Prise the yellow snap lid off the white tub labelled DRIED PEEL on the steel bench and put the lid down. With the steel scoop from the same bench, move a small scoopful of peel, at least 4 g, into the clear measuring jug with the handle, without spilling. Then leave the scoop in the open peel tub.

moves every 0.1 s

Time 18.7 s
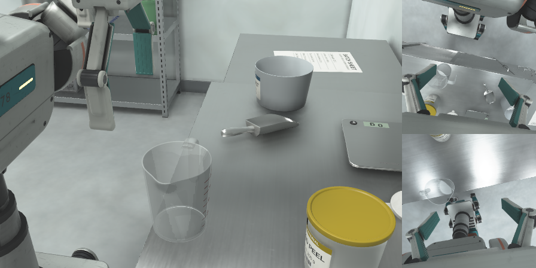C530 R477556371500600500481500402144e425522312 L456551446500600500519500598144e468520523

hold
R504503500500499498500 L506503498500498500500
R509509499501497495500 L517508494500495499500
R518517498502494491500 L531515489501492498500
R526524497503492488500 L545522485501488498500
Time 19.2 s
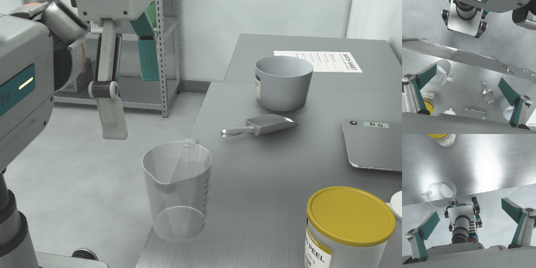C530 R481560371507600501485502401144e426524310 L463554444501600500513500599144e470521522

R533530496503490485500 L552526482501486497500
R538534496504489482500 L556528481501484497500
R541537496504488480500 L558528481501484496500
R542538496505487479500 L558528480500484496500
R542538496505487478500 L558529480500484496500
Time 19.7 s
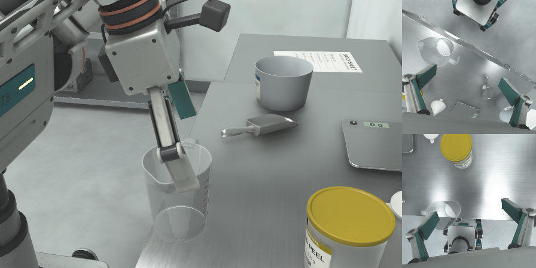C530 R497575368532594510504509400144e429538299 L487566435504600502489498599144e476526515

R542538497505486478500 L558529481500484495500
R542538496504487478500 L558528481501484495500e516517474
R542538496504487479500 L558528480501484495500
R542538496504487479500 L559528480501484496500
R542538496505487479500 L559529480501484496500
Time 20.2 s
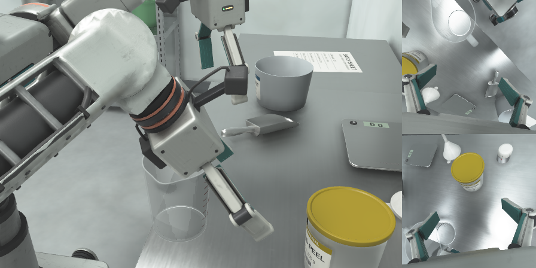C530 R516591367556579523527509404144e428558288 L512578427508599506465497594144e482533503

R542538496505486478500 L559529480501484496500
R542538496504486478500 L558529480500484495500
R540536496504487479500 L557528481500484495500
R537533496504489481500 L557528481500485495500
R531528496504491484500 L552525483501486496500
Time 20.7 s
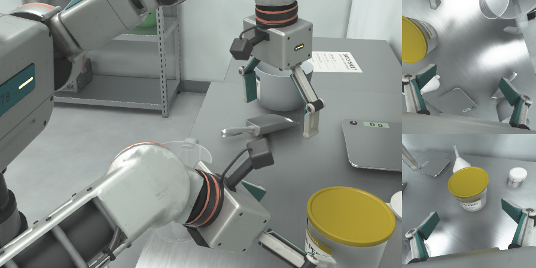C530 R533607365571558540547503412144e425578282 L536590418511599509444499583144e485542485

R524523496503493487500 L543521485501489496500
R516515497502495491500 L529513490500492497500
R508508499 L515507494
hold
hold
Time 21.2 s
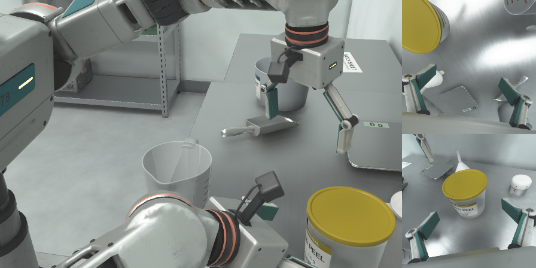C530 R538612364574550545552500414144e424585281 L546595415513599511437500578144e484548471

hold
hold
R508505506
R517509512
R526515518
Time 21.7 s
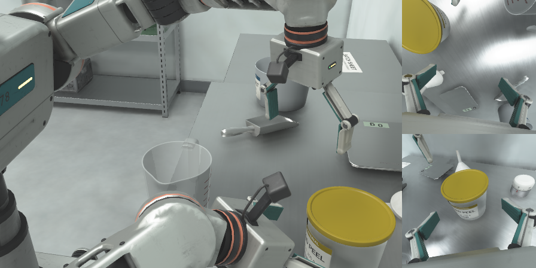C530 R541614366574550545552500414144e427586283 L546595414513599511437500578144e484548471

R531518519
R531519520
R529519519e526505521 L500499500
R526518517e524498520
R523516514e520494517
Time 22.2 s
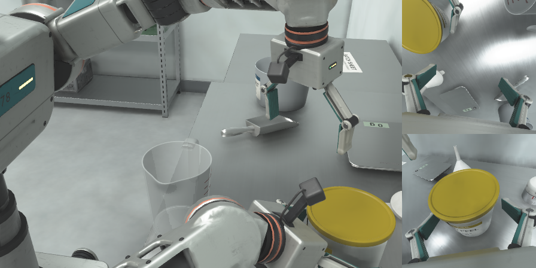C530 R554622374574550545552501414144e439588292 L546595414513599511437500578144e484548471

R515510509e513494512
hold
R502501501
R501500499500500500461
hold
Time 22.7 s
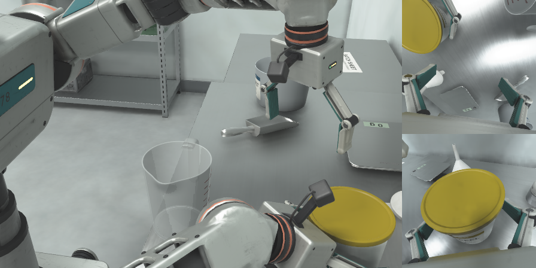C530 R557624376574550545552500414144e442587295 L546595414513599511437500578144e484548471

R500500500
hold
hold
hold
hold
hold
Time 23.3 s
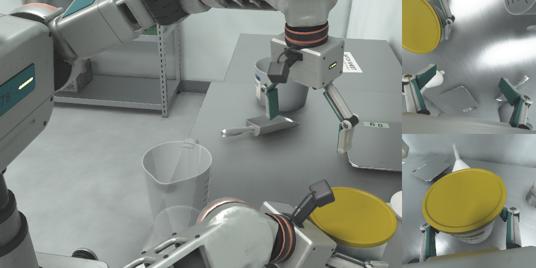C530 R557623376574550545552501414112e442587295 L546595414513599511437500578144e484548471

hold
R500500500500500499490
hold
hold
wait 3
R499493506500499500500
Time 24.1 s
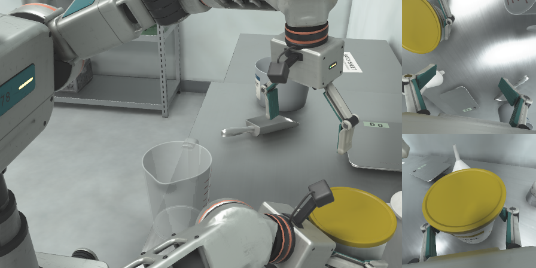C530 R557623376574550545552500414111e442587295 L546595414513599511437500578144e484548471

R497488514500498500500
R492486529500495500500
R488490543499493500500
R485496552500492500500
R484499556500491500500
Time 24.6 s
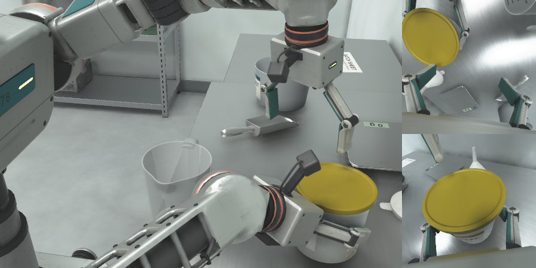C530 R553620391570550551559500419111e446585298 L546595414513599511437500578144e484548471

R484500556500490500500e517491520
R484499555500490500500e518488522
R485500550500491500500e516491521
R487502543500493500500e513498519
R492507528e509504513
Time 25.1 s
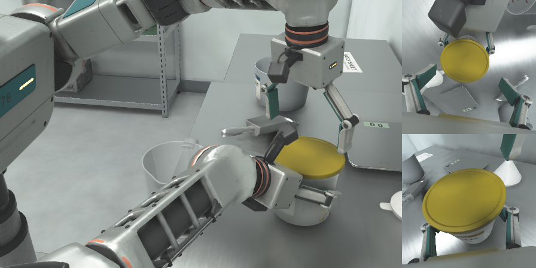C530 R547620413563550559569500427111e453582307 L546595414513599511437500578144e484548471

R495511515e505507507
R498510505501499500500
R499506501
hold
hold
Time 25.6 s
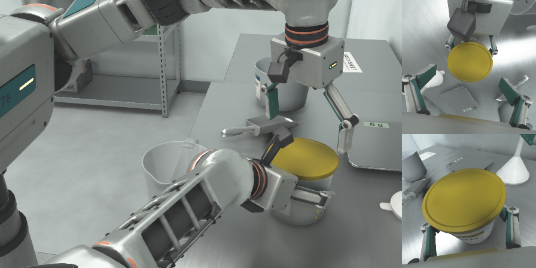C530 R547623415562550560569500428111e455585309 L546595414513599511437500578144e484548471

hold
L500501500
hold
hold
R500500500 L501509501
L501519502
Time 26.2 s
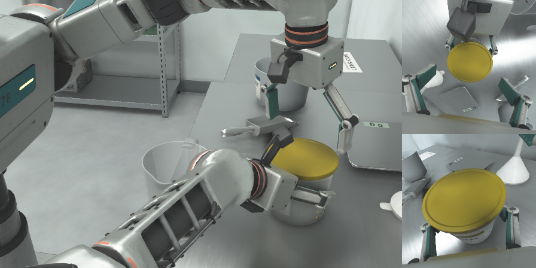C530 R547623415562550560569500428111e455584309 L546596415513599511437500578144e485548471

L501526502
L501527502
R500501500 L500524500
L500523500
L500515500
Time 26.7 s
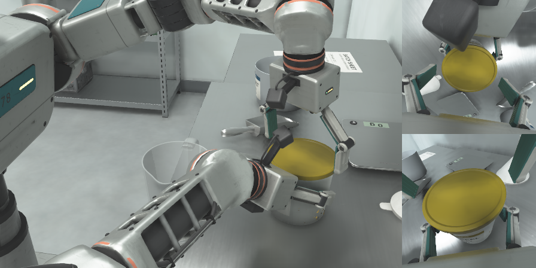C530 R547623415562550560569500428111e455585309 L546606415513599511437500578144e488553475

hold
hold
L500500500500500500475
L500500500
hold
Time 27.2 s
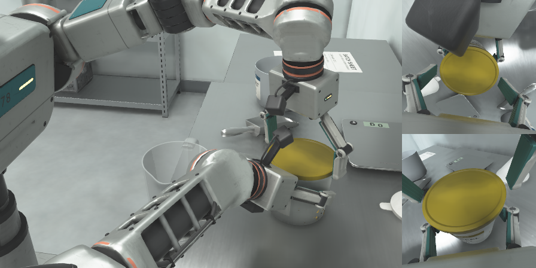C530 R547623415562550560569500428111e455585309 L546608415513599511437500578134e489554476

hold
R501501500499500500500
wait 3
L500498500498500498500
L500496500496500496500e506502517
L500494500494500495500
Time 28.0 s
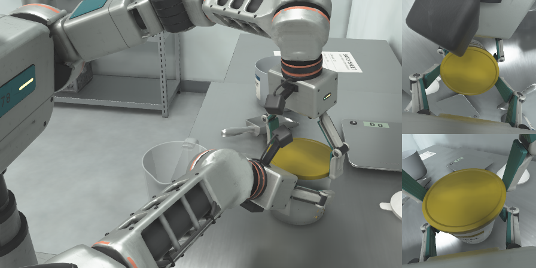C530 R546623415562550560570499428111e455584309 L546608415515598510437502578129e489554478

L500492500492500494500
L500490499491500493500
L500489499491500493500
L500491500491500493500
R500500500 L500495501493500495500
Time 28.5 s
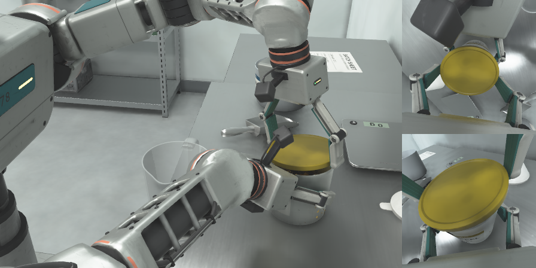C530 R547624415562550560570501428111e455584309 L546605415523597499438516577129e492555489

hold
hold
L500499500
hold
hold
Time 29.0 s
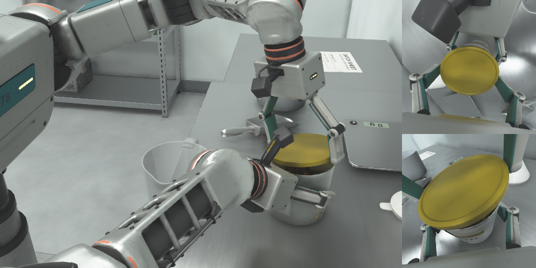C530 R547624415562550560570501428111e455584309 L546604415526596495438520576129e493555493

hold
L499497502503498502500
L498493505507496506500
L495489510510492509500
L492488515511488511500
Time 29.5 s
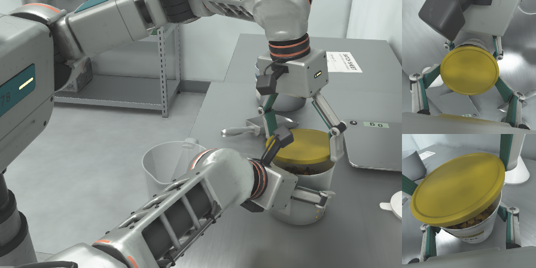C530 R547624415562550560570500428111e455584309 L545602417520598502434512574129e491552488

L487490526509481509500
L481494536506475506500
L477498544503470503500
L475500548501468502500
L476503545500466501500
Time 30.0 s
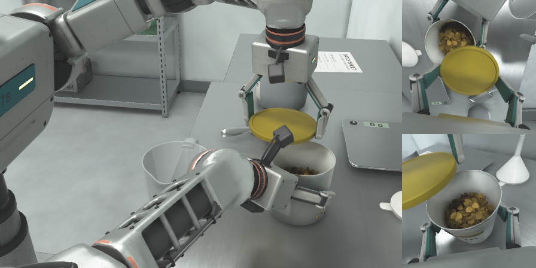C530 R547624415562550560570500428111e454584309 L538599432509598515411501546129e490547494

L478506541500466501500
L482510534500466501500
L485513528500466501500
L489516520500466501500e505516520
L492519515501466501500e506521515
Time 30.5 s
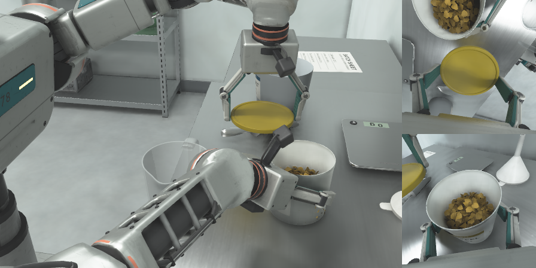C530 R547624415562550560570500428111e454584309 L530603446500599517400500497129e491550509

L494521510501466500500
L496522507501466500500
L496523506500466500500
L497523506500467500500
L497523506500467500500
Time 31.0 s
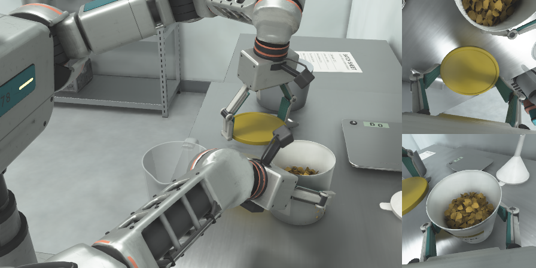C530 R547624415562550560570500428111e455584309 L528613450491598515414500448129e494560513

L497524505500467500500
L497529505500469500500
L497534504500473500500
L498538503500482500500
L499538501e502533507
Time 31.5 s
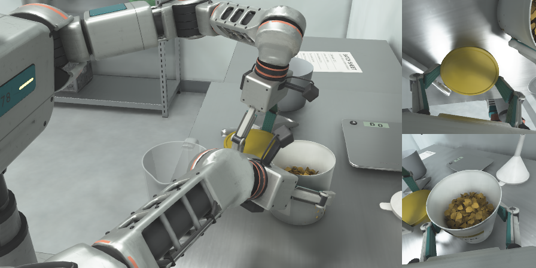C530 R547624415562550560570500428111e455584309 L527626452486598510444500417129e496573518

L499532500
L500524500
L500514500
L500507500499500500515
L500502500
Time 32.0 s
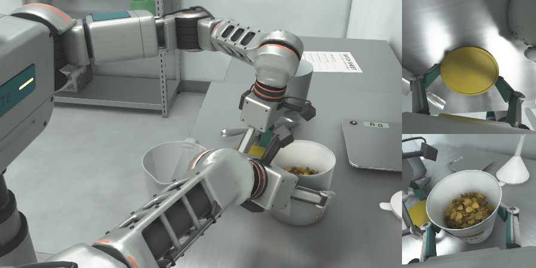C530 R547624415562550560570500428111e455584309 L527635452485598510446500416129e496580519

L500500500500500500500
hold
hold
hold
L500488500
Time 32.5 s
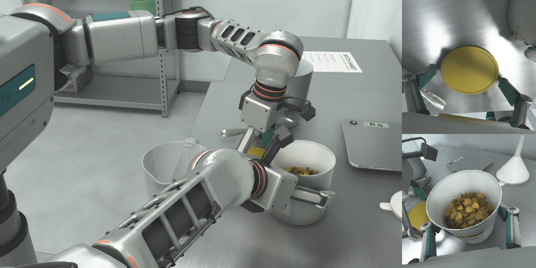C530 R547624415562550560570500428111e455584309 L527635452485598510446500416144e496580519

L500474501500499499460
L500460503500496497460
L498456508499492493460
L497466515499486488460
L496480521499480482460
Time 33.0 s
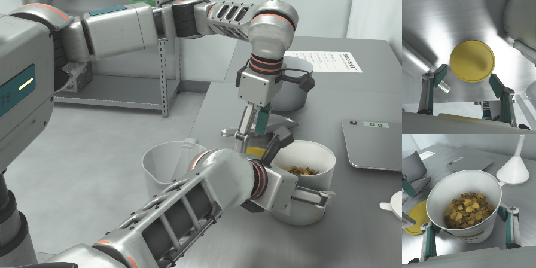C530 R547624415562550560570500428111e455584309 L527621454492599508453503412104e494572523

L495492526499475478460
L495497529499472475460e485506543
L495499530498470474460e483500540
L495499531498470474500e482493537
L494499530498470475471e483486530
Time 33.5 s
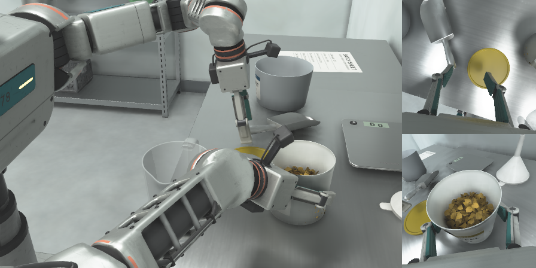C530 R547624415562550560570500428111e454584309 L525619466525596509495510401065e488573541

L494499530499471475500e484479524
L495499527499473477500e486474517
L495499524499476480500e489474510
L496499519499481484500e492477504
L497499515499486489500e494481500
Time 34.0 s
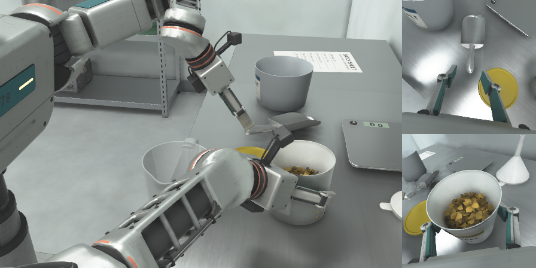C530 R547624415562550560570500428111e455584309 L523619478550584521534503406062e483564548

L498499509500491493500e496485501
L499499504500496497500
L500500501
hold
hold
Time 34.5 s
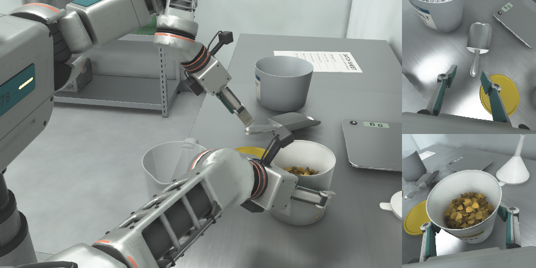C530 R547624415562550560570500428111e454584309 L523619480554581524541500409062e482560548

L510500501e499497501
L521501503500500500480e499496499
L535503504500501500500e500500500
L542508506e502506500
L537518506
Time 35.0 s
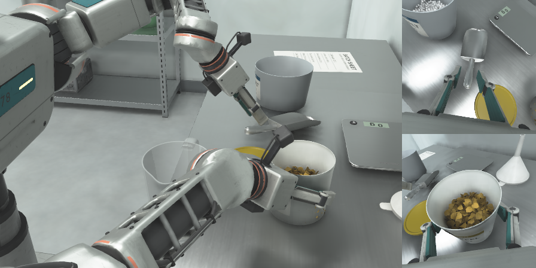C530 R547624415562550560570500428111e455584309 L534620481553581524541500409042e482560548

L527527506500501500500
L516529505
L511525504
L509517504
L508510504
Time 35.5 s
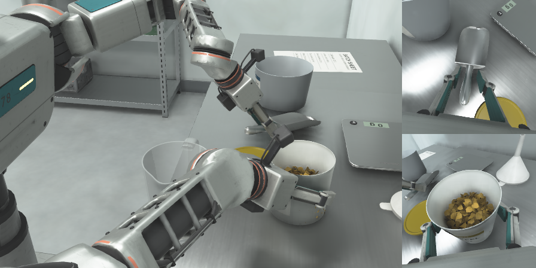C530 R547624415562550560570500428111e455584309 L541630483553581524540500408042e483567548

L506504503
L503502502
hold
L500501500500500500460
L500500500500500500490
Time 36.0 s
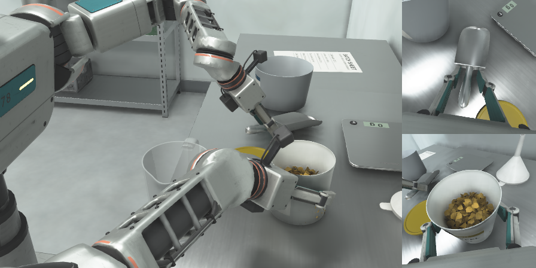C530 R547624415562550560570500428111e455584309 L542631484554581524540500408036e483568549

L500500500500500500460
L500500500500500500474
hold
hold
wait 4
L500487500
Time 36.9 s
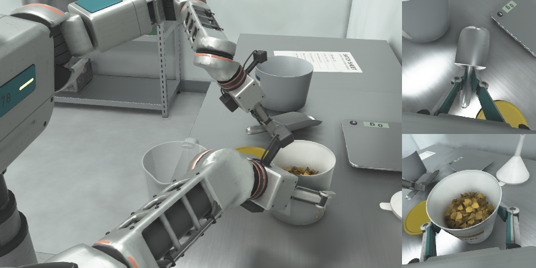C530 R547624415562550560570500428111e455584309 L542631484554581524540500408017e483568549

L500473500
L500454500
L500443499500501499500
L500435497501504500500
L501435495502508500500
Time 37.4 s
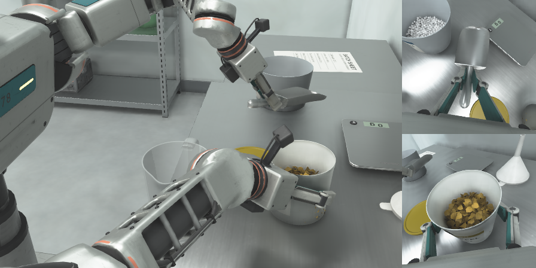C530 R547624415562550560570500428111e455584309 L542610483554581522538500407017e481559549

L501443491503515500500
L502454487504523500500
L502468483505530501500
L503477480506535501500
L503484478506537501500
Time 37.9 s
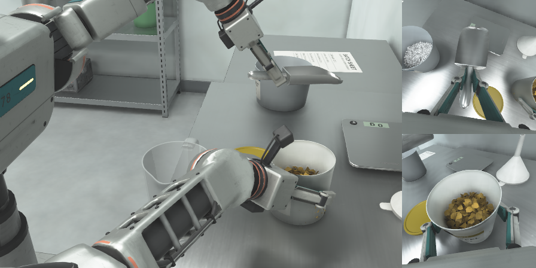C530 R547624415562550560570500428111e455584309 L543594477558581506499508400017e477552551

L503487476506539501500
L503489477506539501500
L503490477507539501500
L502490477507539501500
L502490477506540501500
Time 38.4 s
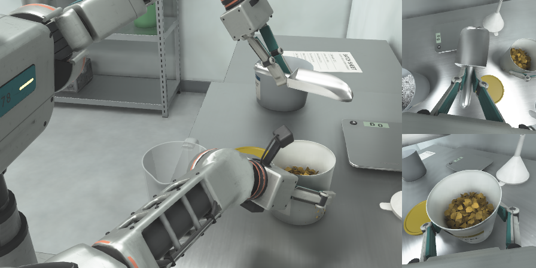C530 R547624415562550560570500428111e455584309 L544589467552583481445516418017e476555554

L501490477506540501500
L501490477506540501500
L501490477506539501500
L502490477507539501500
L502491477508539501500
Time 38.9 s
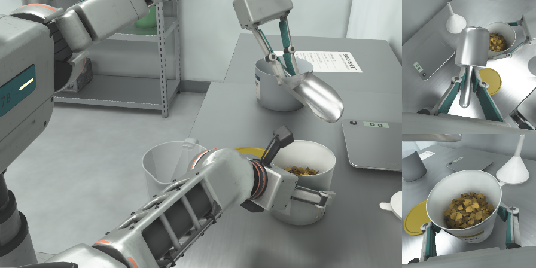C530 R547624415562550560569500428111e455584309 L545585457533587464408520465017e479555549

L502491477509537502500
L501494476514530502500
L501497476520522503500
L500500477525513502500
L500501481527506501500
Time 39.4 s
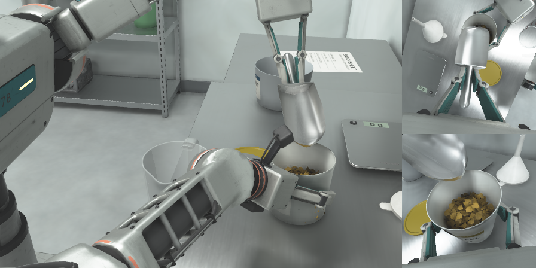C530 R547624415562550560570500428111e455584309 L545583447517596479402518506017e485545528

L500501486524501500500
L500500490518500500500
L500500494511499500500
hold
R500500500
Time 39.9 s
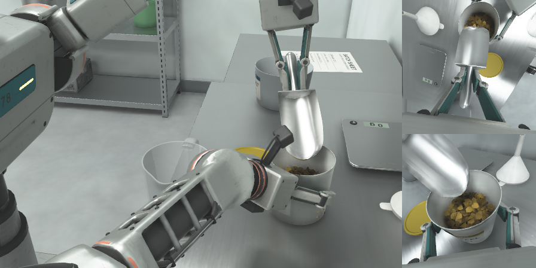C530 R547624415562550560569500428111e455584309 L545584443517599500402517510017e484537510

hold
L500499500
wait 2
L500500499500501500500e507513502
Le512521502
Le514526503
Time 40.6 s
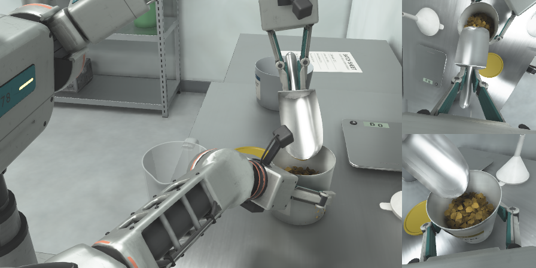C530 R547624415562550560570500428111e455584309 L545584443517599499402517511017e486540510

Re500501500 Le513526501
Le512526499
Le510523497
Le510524495
Le509524495
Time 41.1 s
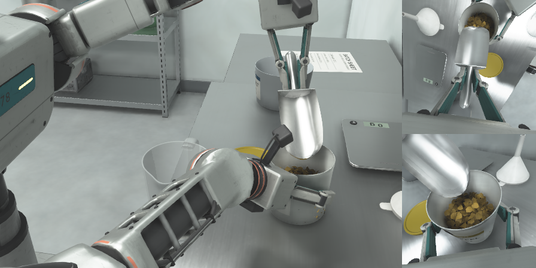C530 R546623415562550560570500428111e455584309 L545583443517599499402517511017e491551509

Le508522494
Le507520493
Le507519491
L500500498503500500500
L500501494508500500500
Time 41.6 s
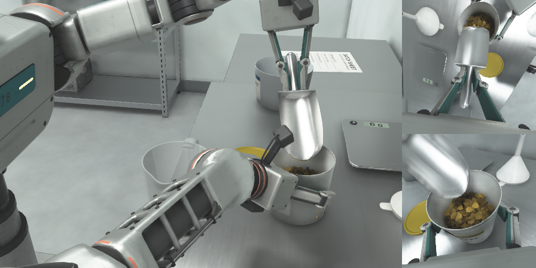C530 R547624415562550560570501428111e454584309 L545584443517599501402516511017e494559506

L500501489514500501500
L500502485519500501500e488467452
L501504482522500501500e483468441
L502505482523500500500e479474435
L501506482520500499500e481485436
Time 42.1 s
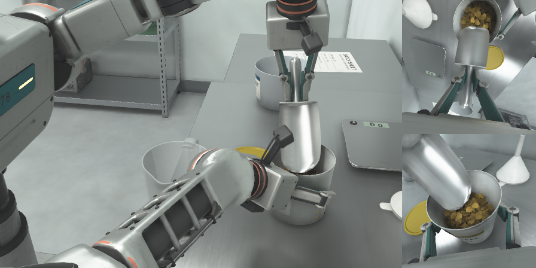C530 R547624415562550560570500428111e455584309 L545586436515594530402511515017e489548485

L501509483516500499500e483496445
L501510486511500499500
L501507491
hold
hold
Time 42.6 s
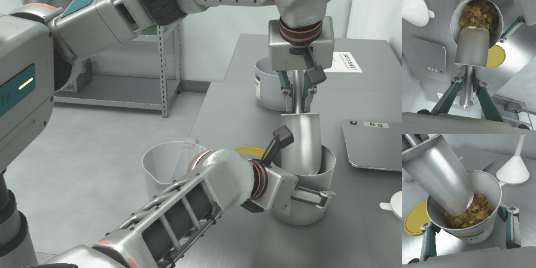C530 R547624415562550560569500428111e455585309 L545589432516590541402510516017e483548469

L500501500
hold
hold
hold
hold
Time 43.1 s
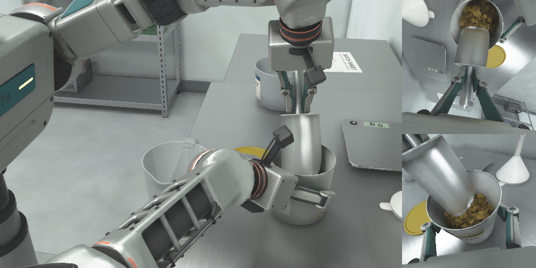C530 R547624415562550560569501428110e454585309 L545589432516590541402510516017e483548469

hold
hold
hold
hold
hold
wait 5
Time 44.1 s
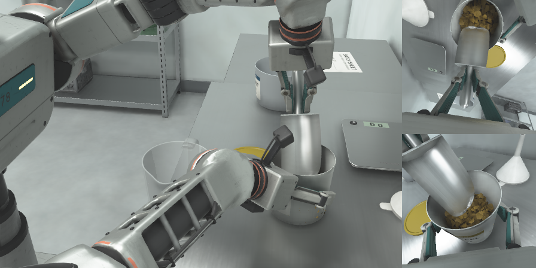C530 R547624415562550560569501428110e454585309 L545589432516590541402510516017e483548469

hold
hold
hold
hold
hold
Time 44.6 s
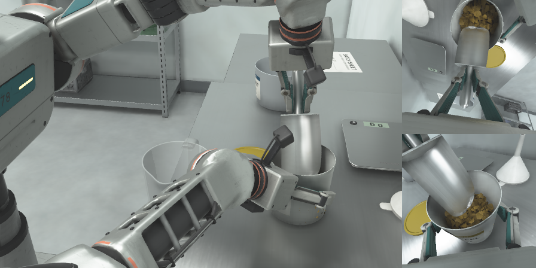C530 R547624415562550560569501428110e454585309 L545589432516590541402510516017e483548469

hold
hold
hold
hold
hold
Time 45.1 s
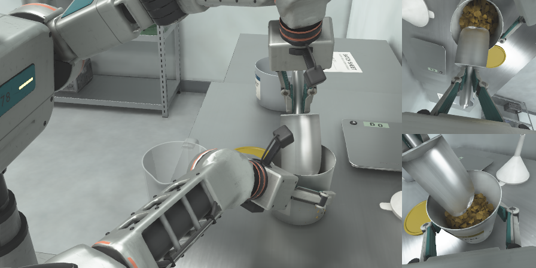C530 R547624415562550560569500428111e454584309 L545589432516590541402510516017e483548469

hold
hold
hold
hold
hold
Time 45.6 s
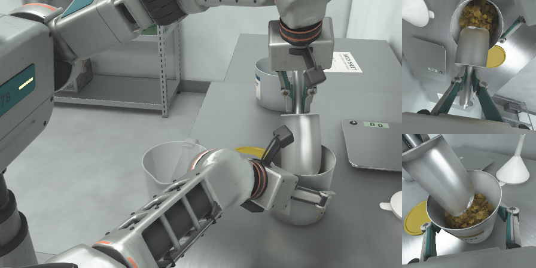C530 R547624415562550560569500428110e454584309 L545589432516590541402510516017e483548469

hold
hold
hold
hold
hold
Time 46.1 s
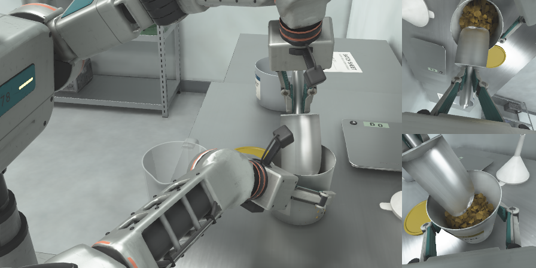C530 R547624415562550560569500428110e454584309 L545589432516590541402510516017e483548469

hold
hold
hold
hold
hold
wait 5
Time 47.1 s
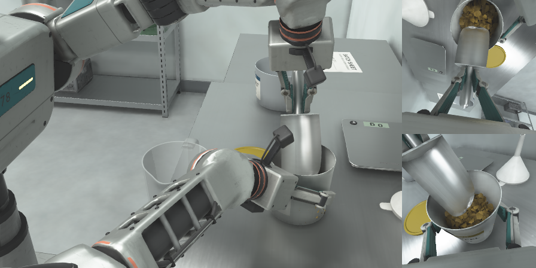C530 R547624415562550560569500428110e454584309 L545589432516590541402510516017e483548469

hold
hold
hold
hold
hold
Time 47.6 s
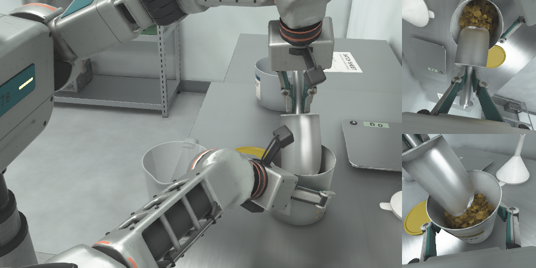C530 R547624415562550560569500428110e454584309 L545589432516590541402510516017e483548469

hold
hold
hold
hold
hold
hold
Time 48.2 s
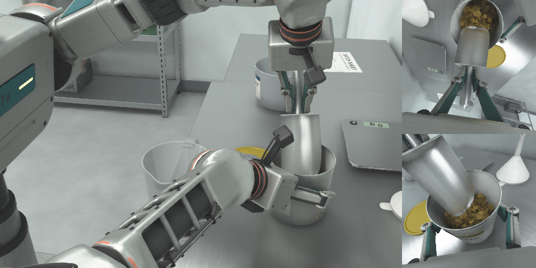C530 R547624415562550560569500428111e454584309 L545589432516590541402510516017e483548469

hold
hold
hold
hold
hold
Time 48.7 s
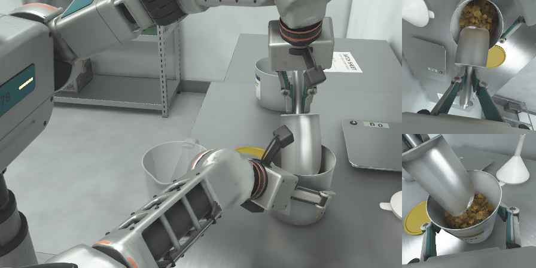C530 R547624415562550560569500428111e454584309 L545589432516590541402510516017e483548469

hold
hold
hold
hold
hold
hold
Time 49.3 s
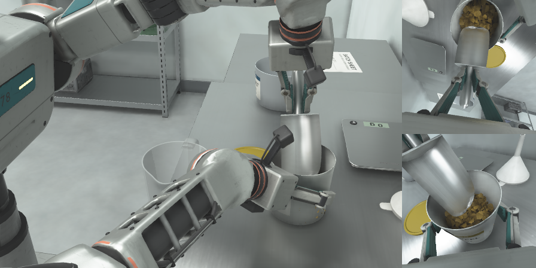C530 R547624415562550560570500428110e454584309 L545589432516590541402510516017e483548469

hold
hold
hold
hold
hold
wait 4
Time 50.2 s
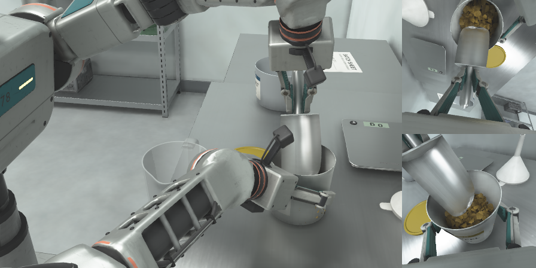C530 R547624415562550560570500428110e454584309 L545589432516590541402510516017e483548469

hold
hold
hold
hold
hold
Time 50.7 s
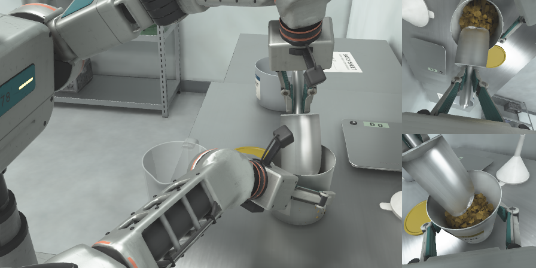C530 R547624415562550560570500428110e454584309 L545589432516590541402510516017e483548469

hold
hold
hold
hold
hold
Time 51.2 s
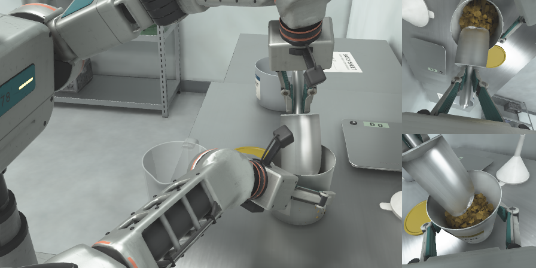C530 R547624415562550560570500428110e454584309 L545589432516590541402510516017e483548469

hold
hold
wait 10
L503505498501504500500
L505511495502509499500e502501503
L506517493501512499500e505502506
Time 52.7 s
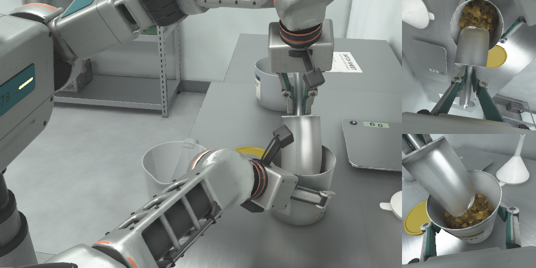C530 R547624415562550560569500428111e455584309 L546590431518589541403510520017e484548469

L506519492500512499500e506504511
L504519493496508500500e508505514
L502519493492505501500e511507518
L502515496488502502500e511505527
L500510499485501502500
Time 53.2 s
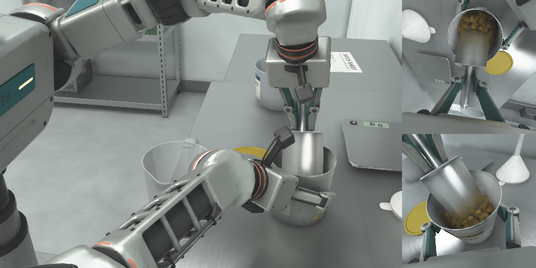C530 R547624415562550560569502428111e454585309 L548597428522592533406512531017e487550476

L500503504484500502500
L501498509484500502500
L502494513483500502500
L503492518483500502500
L503492520482500502500
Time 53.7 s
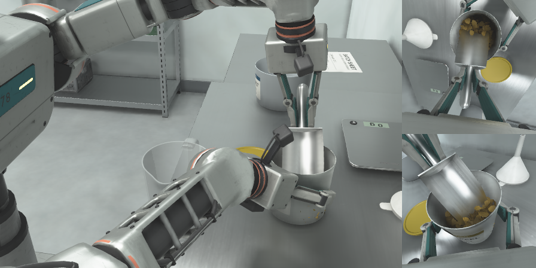C530 R547623415562550560570500428111e455584309 L548596432519597511405516528017e492552494

L503493521483500502500
L503495522484499502500
L502497522484500503500
L502500522484500503500
L503502521484500502500
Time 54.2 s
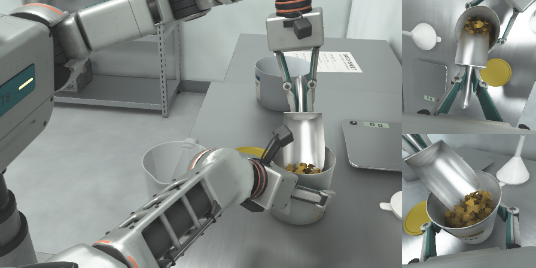C530 R547623415562550560570500428111e455584309 L549594441515598485405519524017e493560515

L503503519484500502500
L502504518483500502500
L502506515482500503500
L501507513481500503500
L501509510479500503500
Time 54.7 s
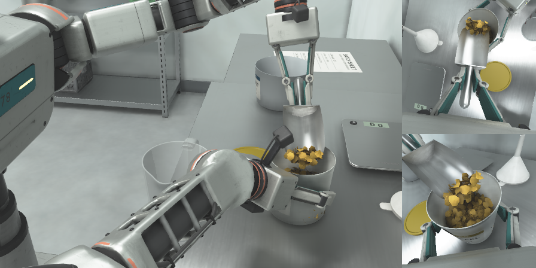C530 R547624415562550560570500428111e454585309 L550596448512591460404520518017e492573531

L501511508478500503500e491545529
L501512506478500503500e490547526
L501513504477500503500
L500512502477500503500
L500511501476500503500
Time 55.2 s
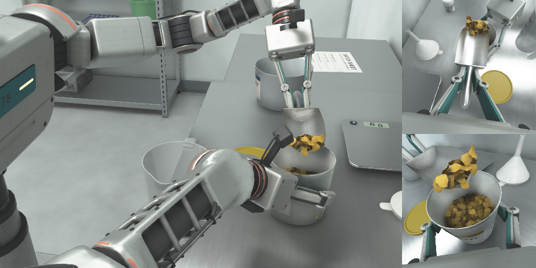C530 R547624415562550560570500428111e455585309 L551601450508574433403521512017e488592542

L500510499475500503500
L499510497474500503500
L499509495475500503500
L499508494476500503500
L499506493479500503500
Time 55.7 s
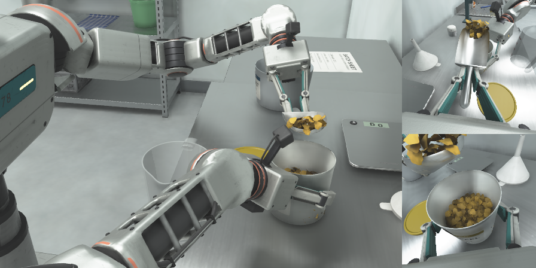C530 R547623415562550560570500428111e455585309 L550605449504545411402519505017e482611547

L500505493483499502500
L500503496489499501500
hold
hold
hold
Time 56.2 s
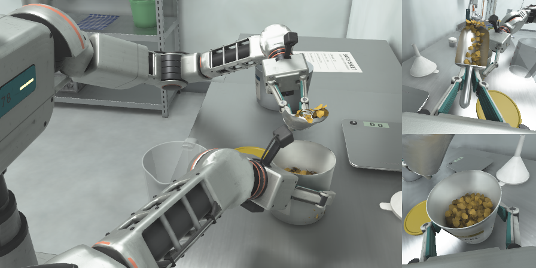C530 R547623415562550560570500428111e455585309 L550607447505531405401517501017e478619546

hold
hold
hold
hold
hold
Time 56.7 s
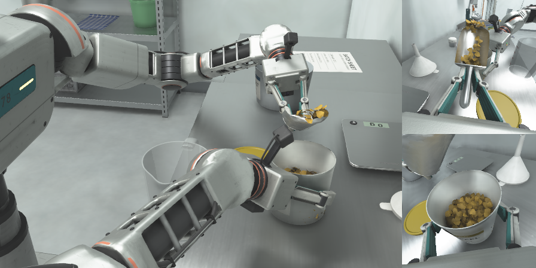C530 R547623415562550560570500428111e455585309 L550607447504531405401517501017e478619546

L498486498503500500500
L493474496506500499500
L478472493506500499500
L461482490504499500500e491499513
L447493488e482512518
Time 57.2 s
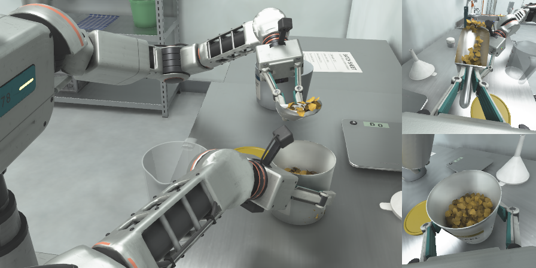C530 R547624415562550560570500428111e455585309 L544599445505537407402517501017e479615548

L441497488500499500500e478515520
L438499487e478514520
L438500486499499500500e479512518
L438500486e480510516
L438500486e482508514
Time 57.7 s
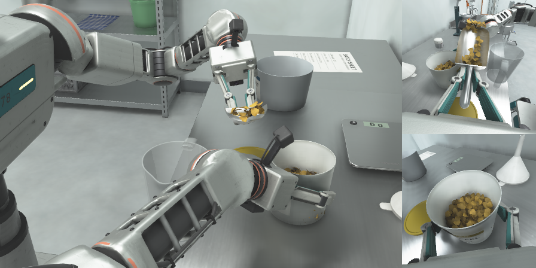C530 R547624415562550560570500428111e455585309 L518599440508537407402518499017e470621557

L438500486500500500500e485505512
L440500486500499500500e487504510
L447500488e491503507
L457500491e494503504
L474500495
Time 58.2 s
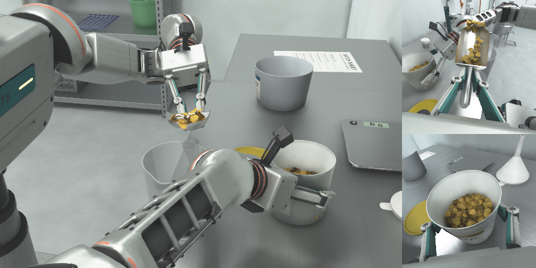C530 R547624415562550560570500428111e455585309 L494599435510537408402518497017e465622561

hold
L497499499
hold
hold
hold
L500498503504500500500
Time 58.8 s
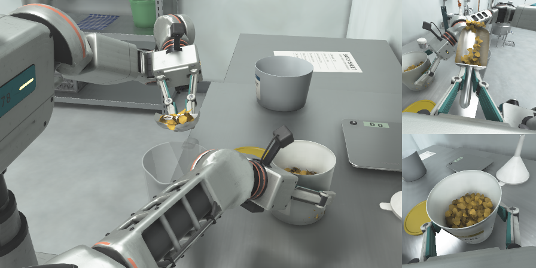C530 R547624415562550560570500428111e455585309 L491599434509537408402518498017e464623561

L501496506510500500500
L501493509517500499500
L502490511522500498500
L502488510525500498500
L501486509527499498500
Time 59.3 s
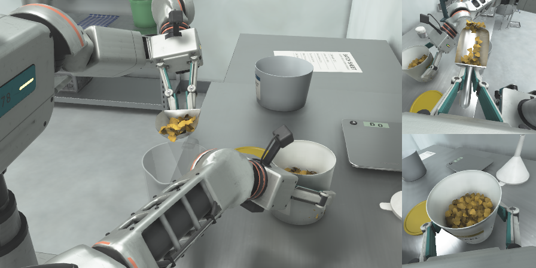C530 R547623415562550560569500428111e455585309 L491596438510558419402520502017e475607559

L499485507527498499500
L495483504527496501500
L490481501526492503500
L485480498525487506500
L481479494524484507500
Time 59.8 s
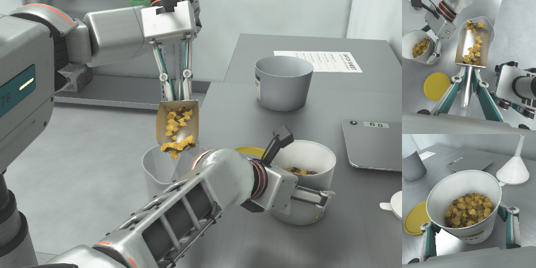C530 R547624415562550560569500428111e455585309 L489589439513585449401516502017e488578543

L479478492523482508500
L478478488522481509500
L480479486521480509500
L482480484520480511500
L485482482518480512500
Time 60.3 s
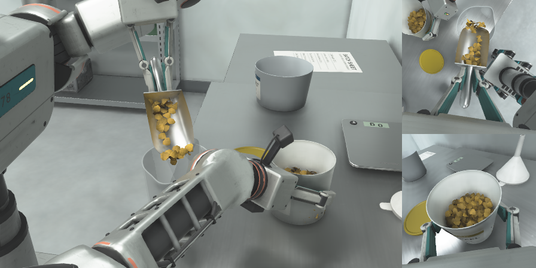C530 R547624415562550560569500428111e455585309 L480580435510598485403506477017e490551520

L489483482514479516500
L494484482511479519500
L498486483508478522500
L501487483507478523500e498495474
L502488483506478523500e500499476
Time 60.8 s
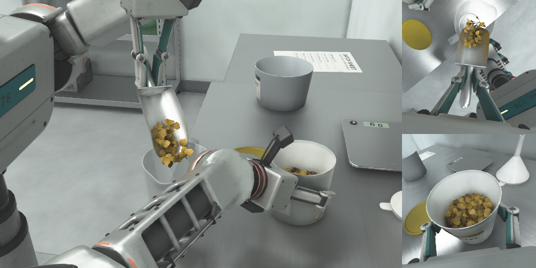C530 R547624415562550560569500428111e455585309 L477574427482598503416486448017e488542503

Re500499501 L504488484505478523500e499499480
L507489485505478524500e502502484
L510491487503478525500e505510488
L514492491501477527500e512524494
L517493494499476528500e516535502
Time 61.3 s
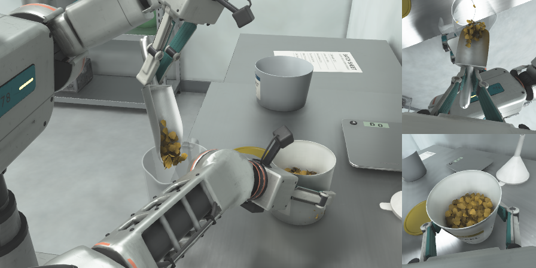C530 R547624415562550560569500428111e455585309 L480569421447585498447465423017e489545496

L520495498498476529500
L520497500497476530500
L520499501496476530500
L519500502496477530500
L518500503497479527500
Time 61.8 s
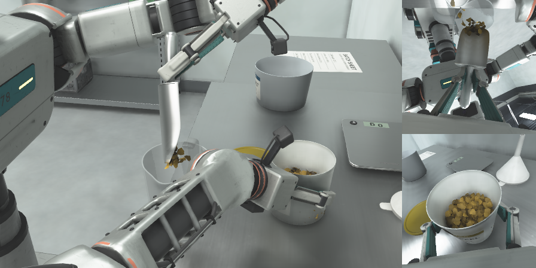C530 R547624415562550560570500428111e454585309 L488568420421555471497450414017e496567502

L515501504497481524500
L511501503498485519500
L508502503498489514500
L504501501499493509500
hold
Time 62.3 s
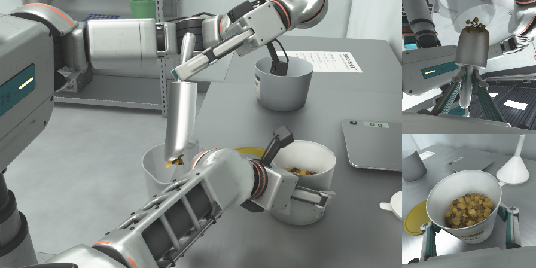C530 R547624415562550560570500428111e454585309 L493568421418531453529451418017e497584510

L500500500
L500500500500501499500
L498499500501503496500
L496498499501506492500
L492497498502510488500
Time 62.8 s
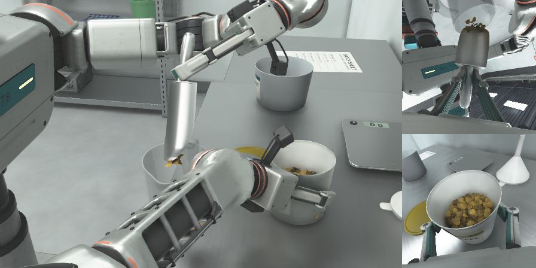C530 R547624415562550560570500428111e454585309 L493568421418534454526451417017e497582510

L490497497502514483500
L487497497503519478500
L484497497503522473500
L481498498503525469500
L479500500503527466500
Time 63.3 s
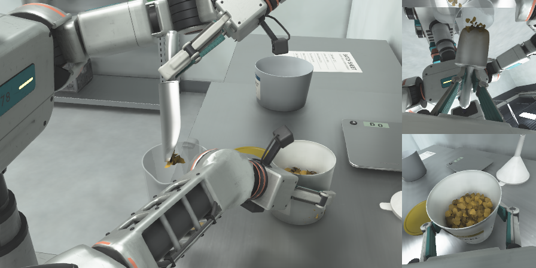C530 R547624415562550560570500428111e454585309 L487567420424562478486451414017e495561500

L478502503503529465500
L479504505502530465500e473440492
L484506511498531466500
L490509517493531468500
L499511523488532471500
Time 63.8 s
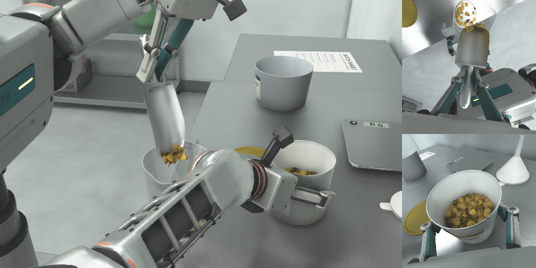C530 R547624415562550560570500428111e455585309 L479569423462592503430473434017e485538498

L506513526484533473500
L512514526482534475500
L515514524482534475500
L518513521483532477500
L519512517484529479500
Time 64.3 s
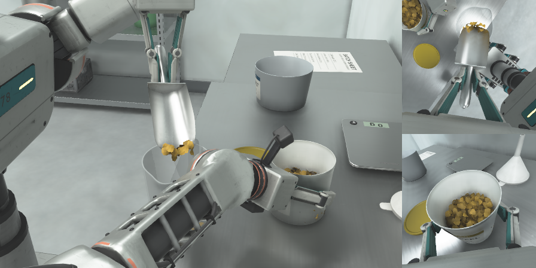C530 R547624415562550560570500428111e454585309 L484576434499599487402496482017e485542520

L519510513487525482500
L517509509489521485500
L514507506491517488500
L511505504493513491500
hold
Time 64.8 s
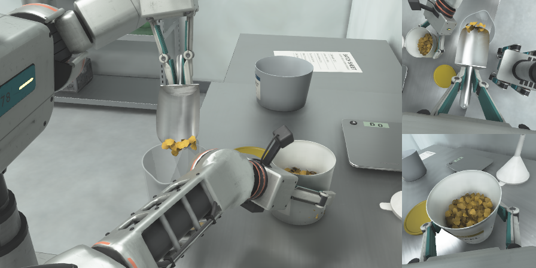C530 R547624415562550560570500428111e454585309 L491580438513594469402517512017e485551536

L503500501498503497500
L501500500
hold
hold
hold
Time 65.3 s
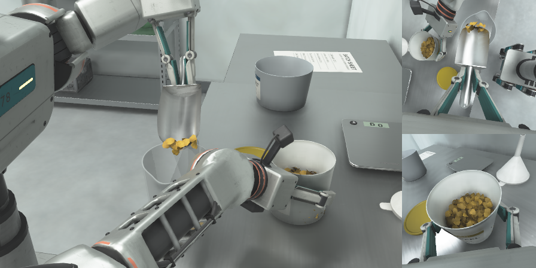C530 R547624415562550560570500428111e455585309 L491580438515593467403520514017e485552537

hold
L513500503500501500500
L528500506500502500500
L546500509
L558500511499503500500
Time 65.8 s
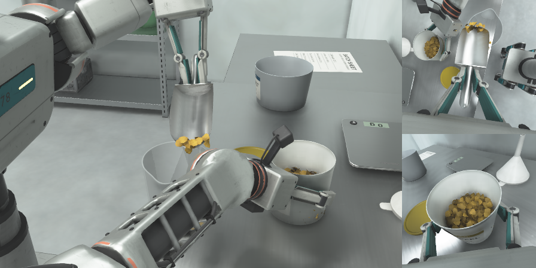C530 R547624415562550560570500428111e454585309 L499580439514593467403520516017e484553538

L565499513499503500500
L568499514500503499500
L569499514500503499500
L569499513500503498500
L569499513500503498500
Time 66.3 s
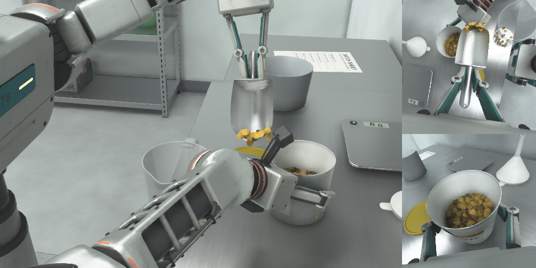C530 R547624415562550560570500428111e454585309 L528580444511593466404519521017e486554535

L567500513500503498500
L558500512500502499500
L546499509500502499500
L529499505
hold
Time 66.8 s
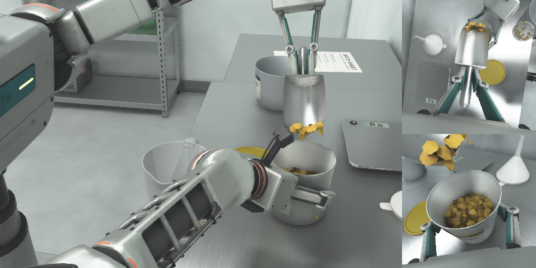C530 R547624415562550560570500428111e454585309 L551580449510593465405519524017e489552525

hold
L500499500
hold
hold
L499502496504500499500
L499505492510500498500
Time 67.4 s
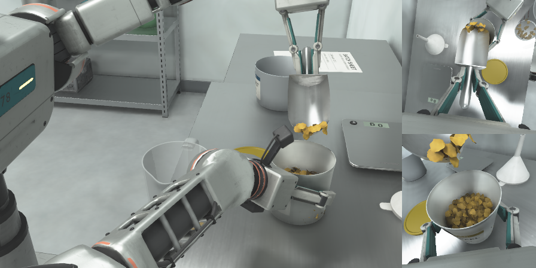C530 R547624415562550560570500428111e454585309 L552580449511593466405520524017e489551524

L497509485518500497500
L496513480523500496500
L495517475527500495500
L496519473528500495500
L496519474525500495500
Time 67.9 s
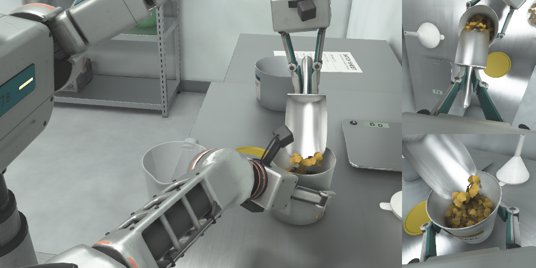C530 R547624415562550560570500428111e455585309 L551586440517599498406516531017e488544504

L496517476521500496500
L497516481515500497500
L497515485511500498500
L498515488507500498500
L498514489505500499500
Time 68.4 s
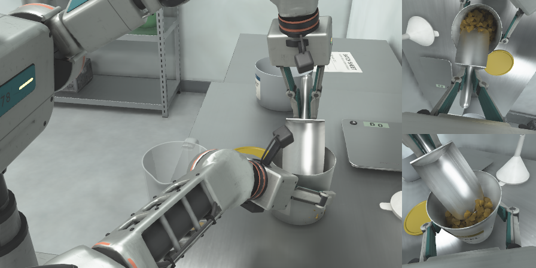C530 R547624415562550560569500428111e454585309 L549593432521595521407513534017e486543486

L499510493
L499506496502500500538
L500503499
hold
hold
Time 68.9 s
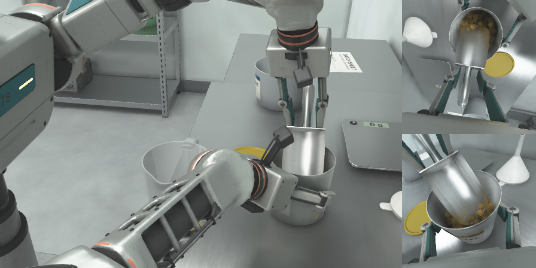C530 R547624415562550560569501428111e454585309 L549596430522595524407513534055e486544483

hold
hold
hold
hold
hold
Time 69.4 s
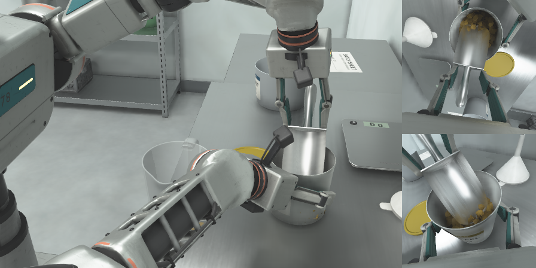C530 R547624415562550560569500428111e454585309 L549596430522595524407513534055e486544483

hold
hold
hold
hold
hold
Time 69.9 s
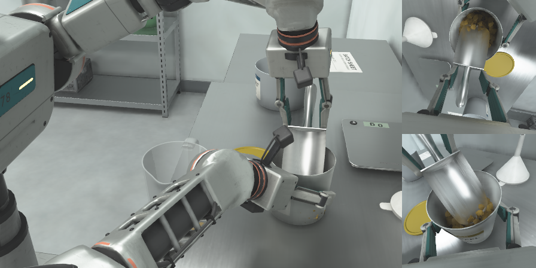C530 R547624415562550560569500428111e454585309 L549596430522595524407513534055e486544483

hold
hold
hold
hold
hold
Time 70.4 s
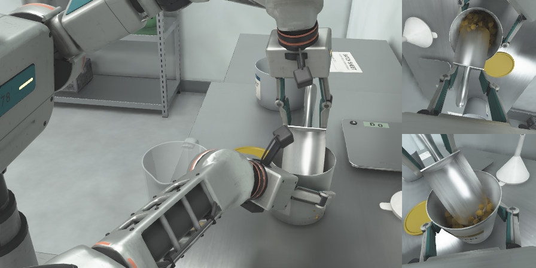C530 R547624415562550560569500428111e454585309 L549596430522595524407513534055e486544483

hold
hold
hold
hold
hold
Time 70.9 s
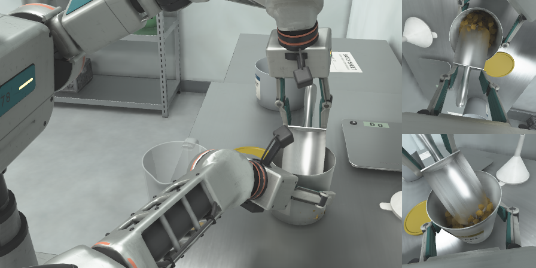C530 R547624415562550560569500428110e454585309 L549596430522595524407513534055e486544483

hold
hold
hold
hold
hold
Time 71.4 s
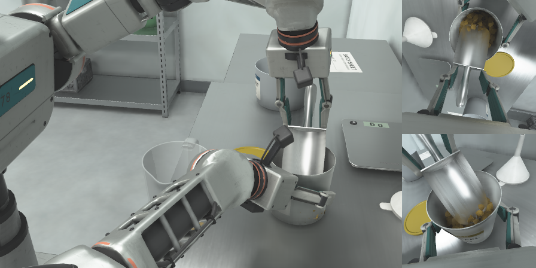C530 R547624415562550560569500428110e454585309 L549596430522595524407513534055e486544483

hold
hold
hold
hold
hold
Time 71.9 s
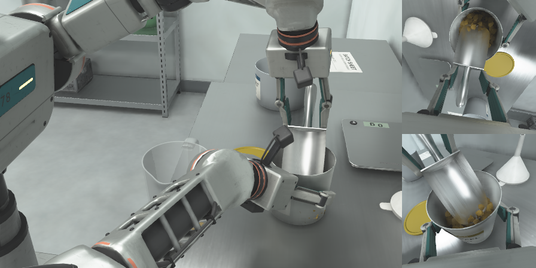C530 R547624415562550560569500428111e454585309 L549596430522595524407513534055e486544483

hold
hold
hold
hold
hold
hold
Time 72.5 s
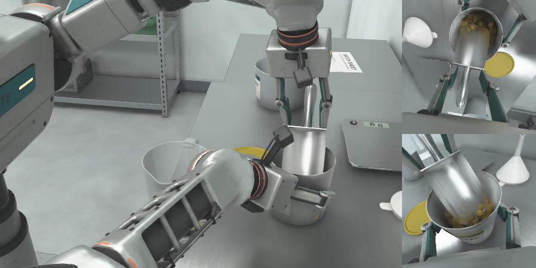C530 R547624415562550560569500428110e454585309 L549596430522595524407513534055e486544483

hold
hold
hold
hold
L497490497
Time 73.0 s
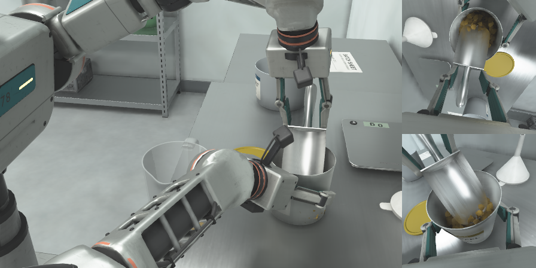C530 R547624415562550560569500428111e454585309 L549596430522595524407513534055e486544483

L494478495
L489463492
L483456493
L470461502e488476512
L457471513e491474535
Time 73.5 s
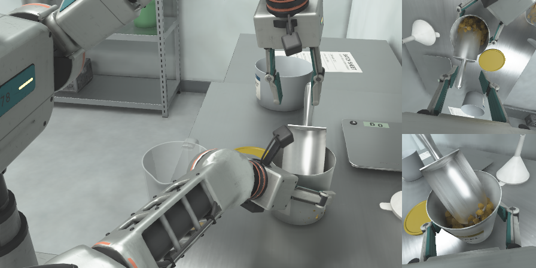C530 R547624415562550560570500428111e455585309 L541581428522595524407513534055e481536480

L449480523e493476551
R500499499 L446483526
R501494494500501499500 L444485525
R504488486500502500500 L447486524
R508487472500505500500 L454488521
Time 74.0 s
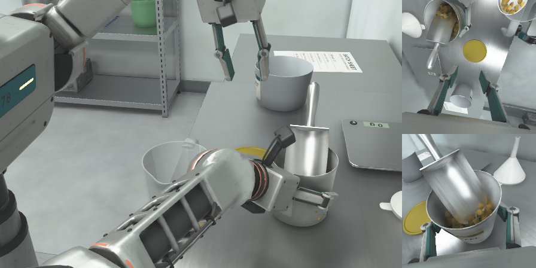C530 R547622412563550559568500427111e454584308 L519574439523594524407514535055e478527501

R512490459500507500500 L464490517
R514497448500509500500 L478495511
R516499444501509499500 L490499505500500501500
R516499443501509499500
R515499445500509500500
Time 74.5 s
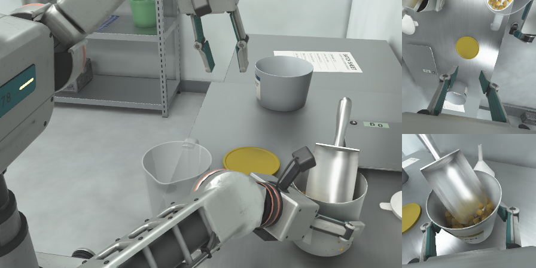C530 R553620390570550551559500419111e447583300 L511572443522595524407513535055e475524508

R514500450500509500500
R512502457500508500500
R508507472
R504511484 L500500500
hold
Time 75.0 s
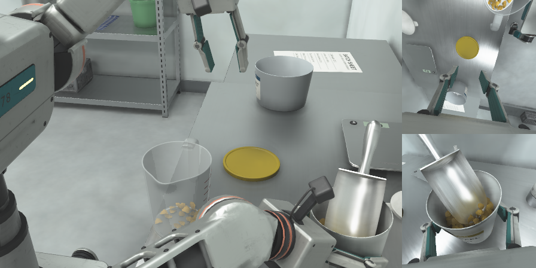C530 R557623376574550545552500415111e442584295 L511572443522595524407513535055e475524508

R500505498
hold
R500500500
hold
hold
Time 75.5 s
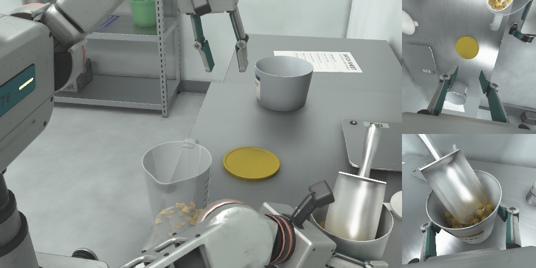C530 R557624376574550545552500415111e442585295 L511572443522595524407513535055e475524508

R500501500499500500533
hold
hold
hold
hold
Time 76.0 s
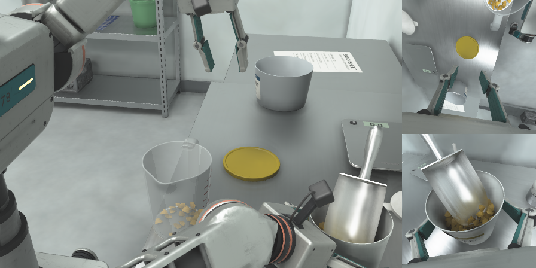C530 R557624376574550545552500415144e442584295 L511572443522595524407513535055e475524508

hold
hold
R495496497
R487491492
R477483485
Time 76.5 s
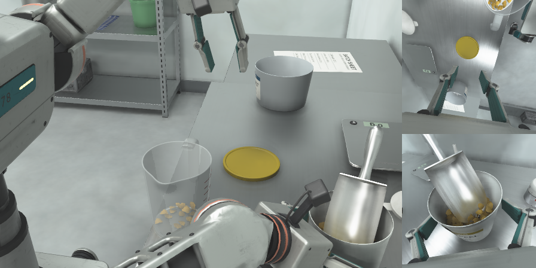C530 R554622374574550545552500414144e441584293 L511572443522595524407513535055e475524508

R468478481
R463475477
R460473475
R460474475
R461474476
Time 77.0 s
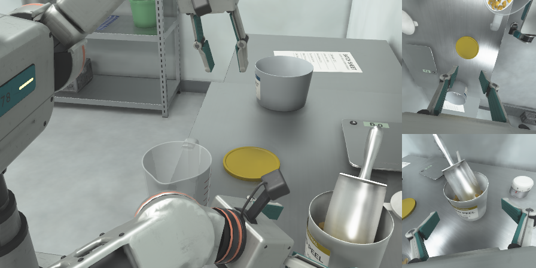C530 R538611365574550544552499414144e426579283 L511572443522595524407513535055e475524508

R466478480
R473482484
R483488490
hold
R497498499
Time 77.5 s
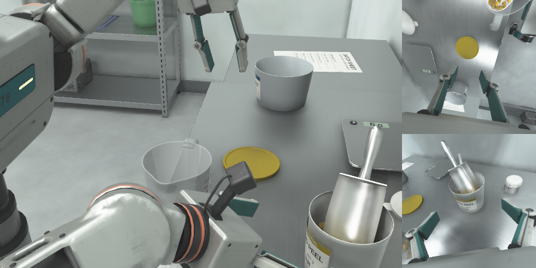C530 R529605359574550545552500414144e415577277 L511572443522595524407513535055e475524508

hold
hold
hold
hold
hold
hold
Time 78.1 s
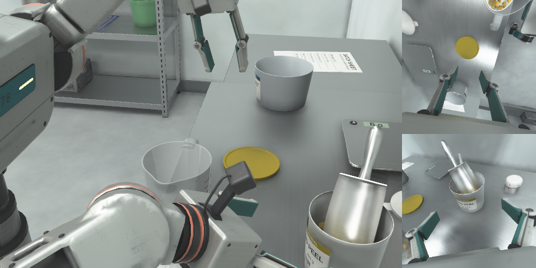C530 R529605359574550545552500415144e415576277 L511572443522595524407513535055e475524508

hold
hold
hold
hold
hold
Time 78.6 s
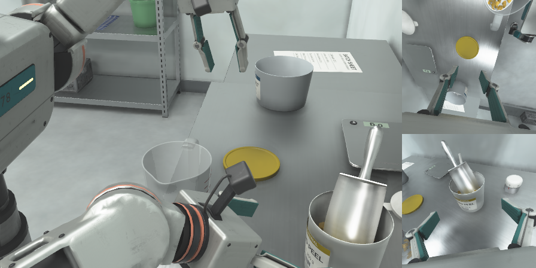C530 R529605359574550545552500415144e415576277 L511572443522595524407513535055e475524508

done
